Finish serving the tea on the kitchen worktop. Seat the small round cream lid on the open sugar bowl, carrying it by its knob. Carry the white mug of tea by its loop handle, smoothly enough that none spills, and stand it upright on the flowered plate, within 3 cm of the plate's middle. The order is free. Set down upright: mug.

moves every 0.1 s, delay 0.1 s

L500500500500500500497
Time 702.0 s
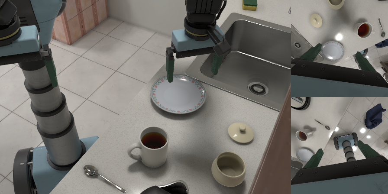C545 R438607360499600500403499477110e365566367 L531627392500600501403500476110e534566466

L502502500499499499500
L506506499498498499491
L513513499495496498500
L521520498492493496490
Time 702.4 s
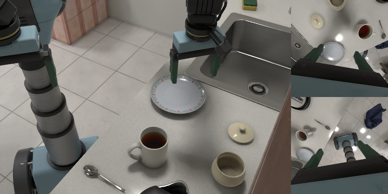C545 R438607360499600500403500477110e365566367 L533629391501600498404501474098e534566467

L527526498490491494500
L531530497489489493489
L533532497488489493500
L534532497487489493489
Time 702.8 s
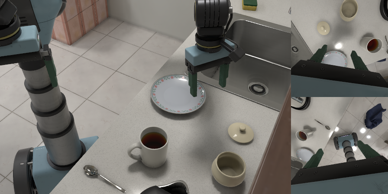C545 R438607360500600500403500477110e365566367 L545640391511598484408504460077e537577472

L534532497487488493500
L534531497487488493489
L533531497487488493500e495562515
L533531498488488493493e493546511
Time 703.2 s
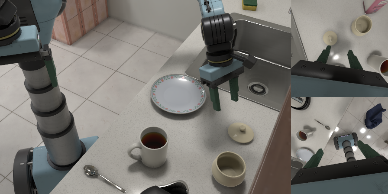C545 R438607360500600500403500477110e365566367 L559654389524592469417503445055e538598480

L531527499489490493500e493531509
L526523499490492494500
L520517500493493496500
L513511500496495497500
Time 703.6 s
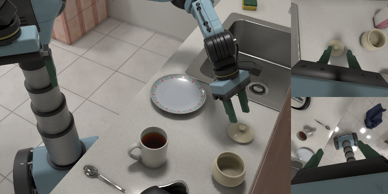C545 R438607360500600500403500477110e365566367 L571665389536584460425500433048e535614484

L506505499498498498500
L502502500499499499497
L501500500499500500497
L500500500500500500500
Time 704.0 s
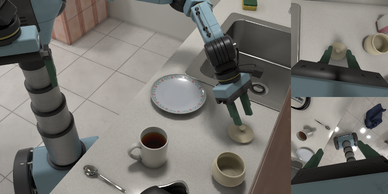C545 R438607360499600500403499477110e365566367 L573667388540582459428500431045e534617484

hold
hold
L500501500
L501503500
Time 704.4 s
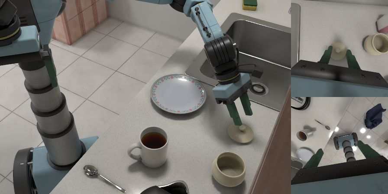C545 R438607360499600500403499477110e365566367 L573667388539582459428500431045e534617484

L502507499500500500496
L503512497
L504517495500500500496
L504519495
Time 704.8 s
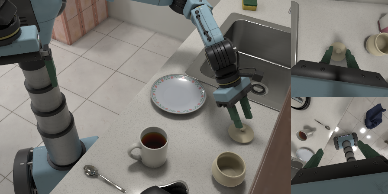C545 R438607360499600500403499477110e365566367 L574671387540582459428500431037e534618483

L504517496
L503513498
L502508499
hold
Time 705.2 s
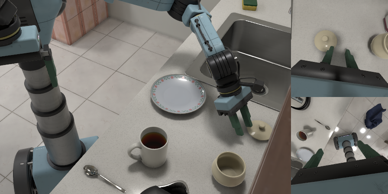C545 R438607360499600500403499477110e365566367 L576678386539582459428500431037e533623480

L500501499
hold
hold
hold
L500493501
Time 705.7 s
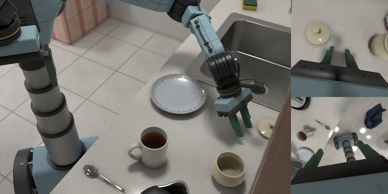C545 R438607360499600500403499477110e365566367 L576678386540582459428500431037e533624480

L501486501500500500503
L506479501
L513476503500500500503
L526482506
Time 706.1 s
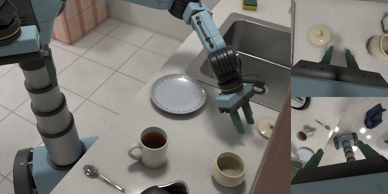C545 R438607360499600500403499477110e365566367 L577673386540582459428500431040e534621480

L536491509
L539497510
L536499510500500500503
L526500507
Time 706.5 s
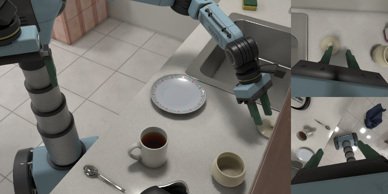C545 R438607360499600500403499477110e365566367 L590668390539582459428500431043e535617479

L515500504
L507501502
hold
L500500500
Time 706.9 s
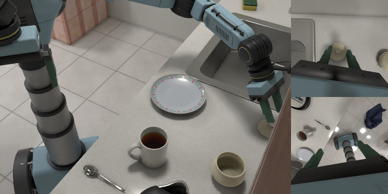C545 R438607360499600500403499477110e365566367 L598668392539582459428500431046e535618477

hold
hold
hold
L501505499500500500497
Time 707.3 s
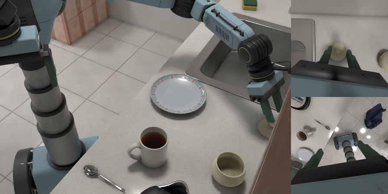C545 R438607360499600500403499477110e365566367 L598668392540582459428500431046e535618477

L502511498500500500492
L503518497
L504522496
L503518496
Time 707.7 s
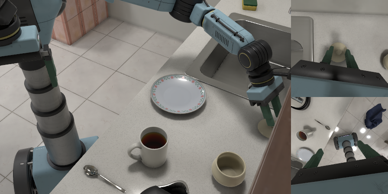C545 R438607360499600500403499477110e365566367 L599673391540582459428500431038e535621475

L502512497
hold
L500502500500500500497
L500500500
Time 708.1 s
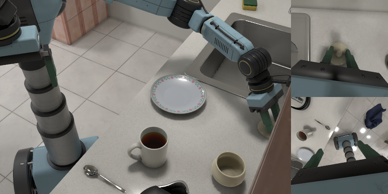C545 R438607360499600500403499477110e365566367 L600678390540582459428500431038e533625472

L500500500500500500497
hold
L500500500
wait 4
L500500500500500500465
hold
hold
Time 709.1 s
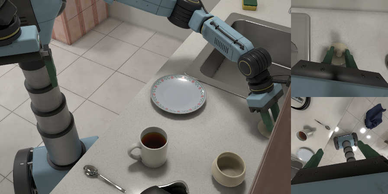C545 R438607360499600500403499477110e365566367 L600678390540582459428500431028e533625472

hold
L500497500
L500491500
L496482496500498500500
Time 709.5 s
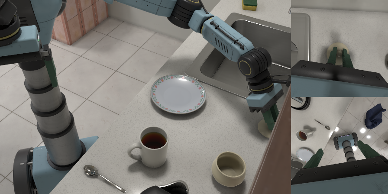C545 R438607360499600500403499477110e365566367 L600677390539582459428500431018e533625472

L490474491500496500500
L481472483500493500500
L473474475500490500500
L467477469500488500500
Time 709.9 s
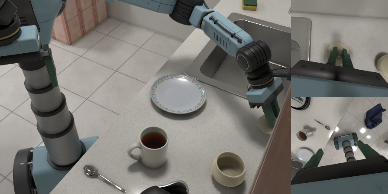C545 R438607360499600500403499477110e365566367 L595668386542582461432500427018e534622472

L464479467500487500500
L464481467500487500500
L463485466500487501500
L462490465500486501500
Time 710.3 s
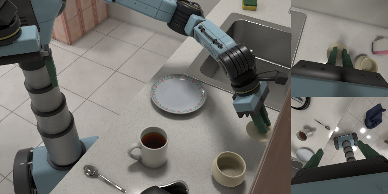C545 R438607360499600500403499477110e365566367 L581659372549582470447501416018e532626459

L461496465500486500500
L464499468500488499500
L469500472500490500500
L476500479499493500500
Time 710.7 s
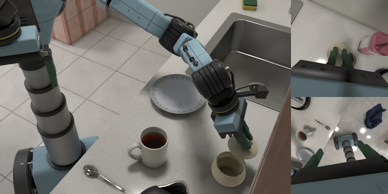C545 R438607360499600500403499477110e365566367 L565656358554582480464501407018e525631440

L484501486499496500500
L492501493500498500500
hold
hold
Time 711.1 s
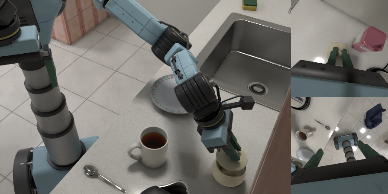C545 R438607360499600500403499477110e365566367 L557656351555582484471500404018e520632431

hold
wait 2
L501503500
L502506500
L502509500
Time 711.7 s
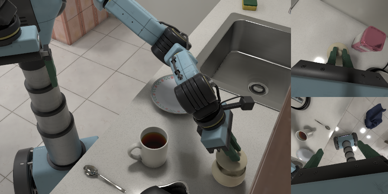C545 R438607360499600500403499477110e365566367 L557656351555582484471500404018e520633431

L502511500
L502511500
L501509499
L500507500
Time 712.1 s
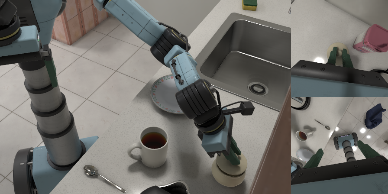C545 R438607360499600500403499477110e365566367 L558661351555582484471500404018e520634432

L499505500
L499503500
hold
hold
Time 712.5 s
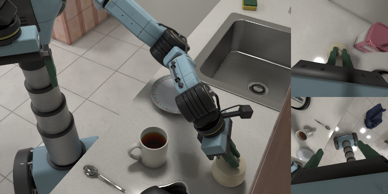C545 R438607360499600500403499477110e365566367 L558663351555582483471500404018e519635432

L500501500500499500520
hold
hold
hold
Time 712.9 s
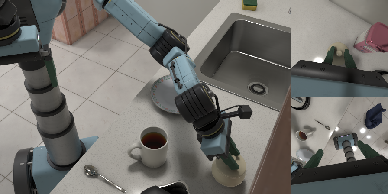C545 R438607360499600500403499477110e365566367 L558663351555582484472500404038e519635432

L499496500
L496491501
L489484503500499502509
L479476505500497504500e502494497
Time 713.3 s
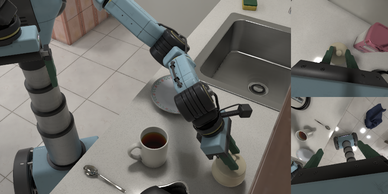C545 R438607360499600500403499477110e365566367 L558661351555582484472500404038e519635432

L469474507500494506512
L461478508500491510500
L456482507500489513507e493496485
L456485505500488513500e508477492
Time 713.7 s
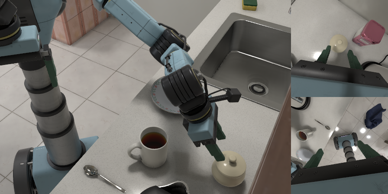C545 R438607360499600500403499477110e365566367 L545651354549586487480497402054e519633429

L455489506500487513508e518464498
L456496509500486514500e516467500
L454502509500486515507e508480499
L453506508500486515500e502491497
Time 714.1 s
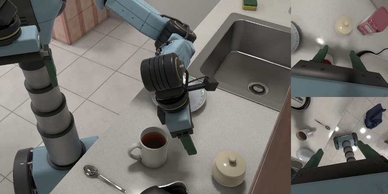C545 R438607360499600500403499477110e365566367 L526647356534594495499495400069e523622427

L453510507500487515507e499498497
L453513507500487514500e501497500
L456513506500488513505e502495500
L462513505500489512500e503494501
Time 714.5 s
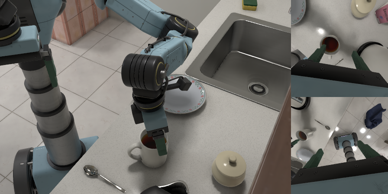C545 R438607360499600500403499477110e365566367 L507651360515599499520496402083e524620427

L471511504500492510500e503495502
L481508503500495507500e502496501
L489505502500497504500e501498501
hold
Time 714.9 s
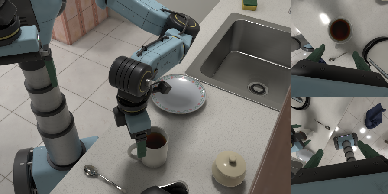C545 R438607360499600500403499477110e365566367 L494655361501600500532500405088e525618427

hold
hold
hold
hold
L499504500500500500495
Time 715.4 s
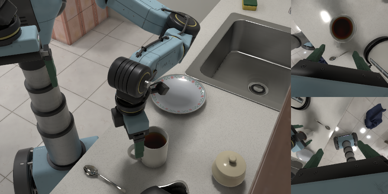C545 R438607360499600500403499477110e365566367 L493656362500600500533500406088e525617427

L499510500500500500475
L498519501
L498526501500500500478
L498531501
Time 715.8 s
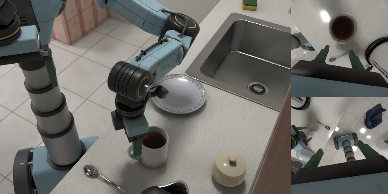C545 R438607360499600500403499477110e365566367 L492660362500600500533500406063e525619428

L498533501500500500491
L499529500
L500524500
L500517500
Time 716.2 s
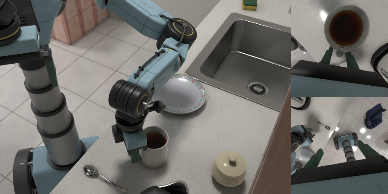C545 R438607360499600500403499477110e365566367 L492673362500600500533500406040e523625430

L500511500
hold
L500501500500500500497
hold
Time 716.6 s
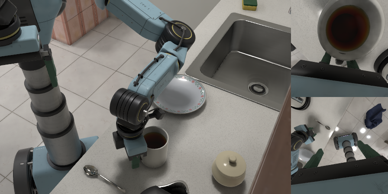C545 R438607360499600500403499477110e365566367 L492678362500600500533500406040e523627430

hold
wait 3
L500500500500500500463
hold
hold
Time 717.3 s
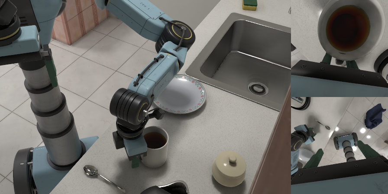C545 R438607360499600500403499477110e365566367 L492678362500600500533500406033e523627430

hold
hold
hold
L500499500
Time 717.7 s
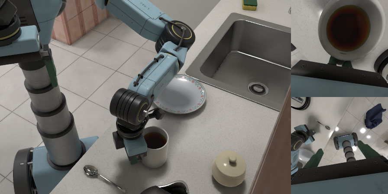C545 R438607360499600500403499477110e365566367 L492678362500600500533500406014e523627430

L500496500
L500492500
L501488500
L500487500
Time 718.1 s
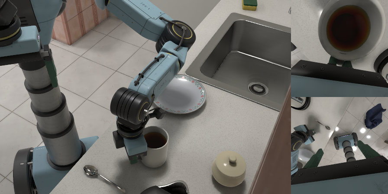C545 R438607360499600500403499477110e365566367 L492677362499600500533500406014e523626430

L500488500
L500492500501500498500
L500496500
hold
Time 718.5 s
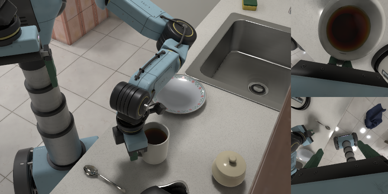C545 R438607360499600500403499477110e365566367 L492673362499600500533500406014e523625430

hold
hold
hold
L501497504
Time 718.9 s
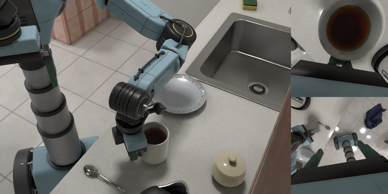C545 R438607360499600500403499477110e365566367 L492673362500600500533500406014e523625429

L503496508
L507494516
L510492524
L513490532e518488529
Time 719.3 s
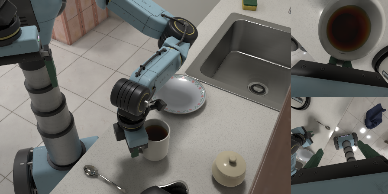C545 R438607359499600500403499477110e365566367 L493672366500600500533500406014e525624433

L515490539e520485536
L517491543e520482542
L518492546
L518495546
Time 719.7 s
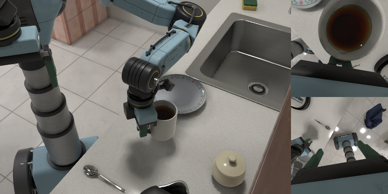C545 R438607360499600500403499477110e365566367 L499669381500600500533500406014e533618448

L518498547
L518499546
L518499545
L516500541501500498500
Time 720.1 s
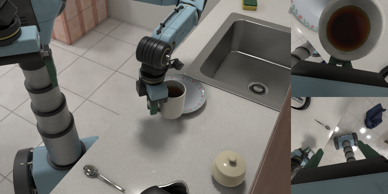C545 R438607360499600500403499477110e365566367 L507668401499600500533500406014e538607469

L514500536
L511500529
L509499523
L507499516
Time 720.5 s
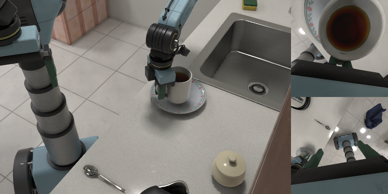C545 R438607360499600500403499477110e365566367 L512669417500600500533500406014e537592484

L504499510
L502498504
L501498501
hold
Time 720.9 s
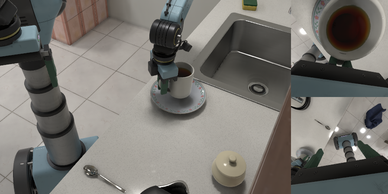C545 R438607360499600500403499477110e365566367 L514669421500600500533500406014e536587488

hold
hold
L500500500
L500503500
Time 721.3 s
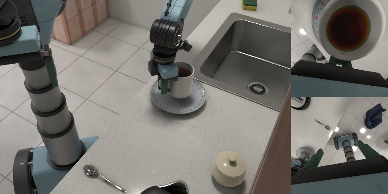C545 R438607360499600500403499477110e365566367 L514669421500600500533500406014e536587488

L500507501
L500510501
L500510500
L500508500
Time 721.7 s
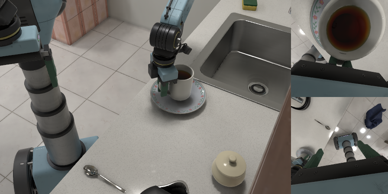C545 R438607360499600500403499477110e365566367 L514672422500600501533501406014e537589487

L500506500
L500503500500500499500
hold
hold
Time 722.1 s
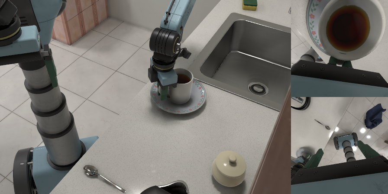C545 R438607360499600500403499477110e365566367 L514676421500600500533500406014e537590486

L500500501
L500501501
hold
hold
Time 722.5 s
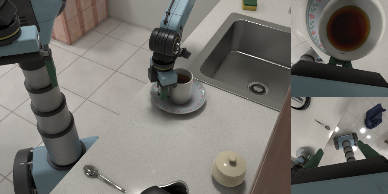C545 R438607360499600500403499477110e365566367 L514676421500600500533500406014e537590486

hold
hold
hold
L500498500500500499500
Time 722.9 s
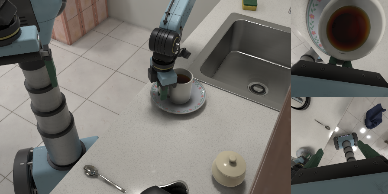C545 R438607360499600500403499477110e365566367 L514676421501600500533500406014e537590486

hold
hold
hold
L500500500500500500524
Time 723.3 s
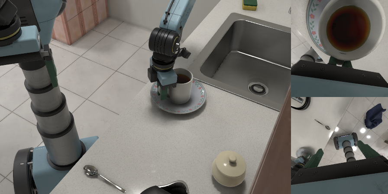C545 R438607360499600500403499477110e365566367 L514676421500600500533500406014e537590486

hold
hold
hold
L500499500
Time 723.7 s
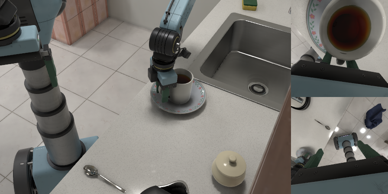C545 R438607360499600500403499477110e365566367 L514676421500600500533500406038e537590486

L499495500
L498487499500500501507
L495474499501500501500
L491463498502500503515
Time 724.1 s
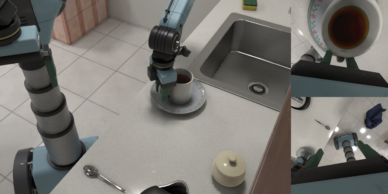C545 R438607360499600500403499477110e365566367 L514673421500600500533500406038e537589486

L486456497505500506500
L483457496507500508520
L483463496507500508500
L486471497506500507505
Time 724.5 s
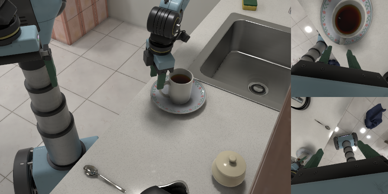C545 R438607360499600500403499477110e365566367 L509656420493600506533508406055e537588486

L490481499504500506500
L494489499503500504500
hold
hold
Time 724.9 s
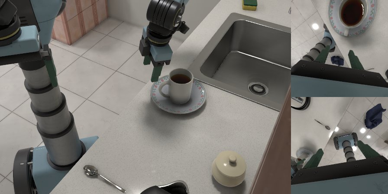C545 R438607360499600500403499477110e365566367 L504647419485598512532517407060e538591483

L500500500
hold
hold
hold
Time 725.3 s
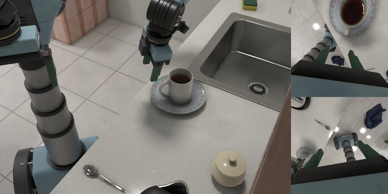C545 R438607360499600500403499477110e365566367 L504646419484598513532517407060e538592482

hold
hold
hold
hold
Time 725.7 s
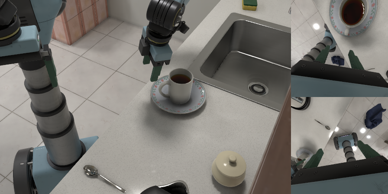C545 R438607360499600500403499477110e365566367 L504646419484598513532517407060e538592482

hold
hold
hold
hold
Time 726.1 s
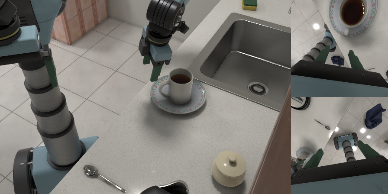C545 R438607360499600500403499477110e365566367 L504646419484598513532517407060e538592482

hold
hold
hold
hold
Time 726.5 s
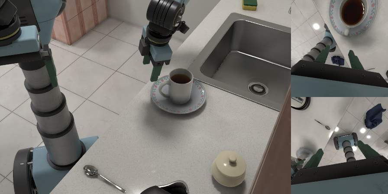C545 R438607360499600500403499477110e365566367 L504646419484598513532517407060e538592482

done
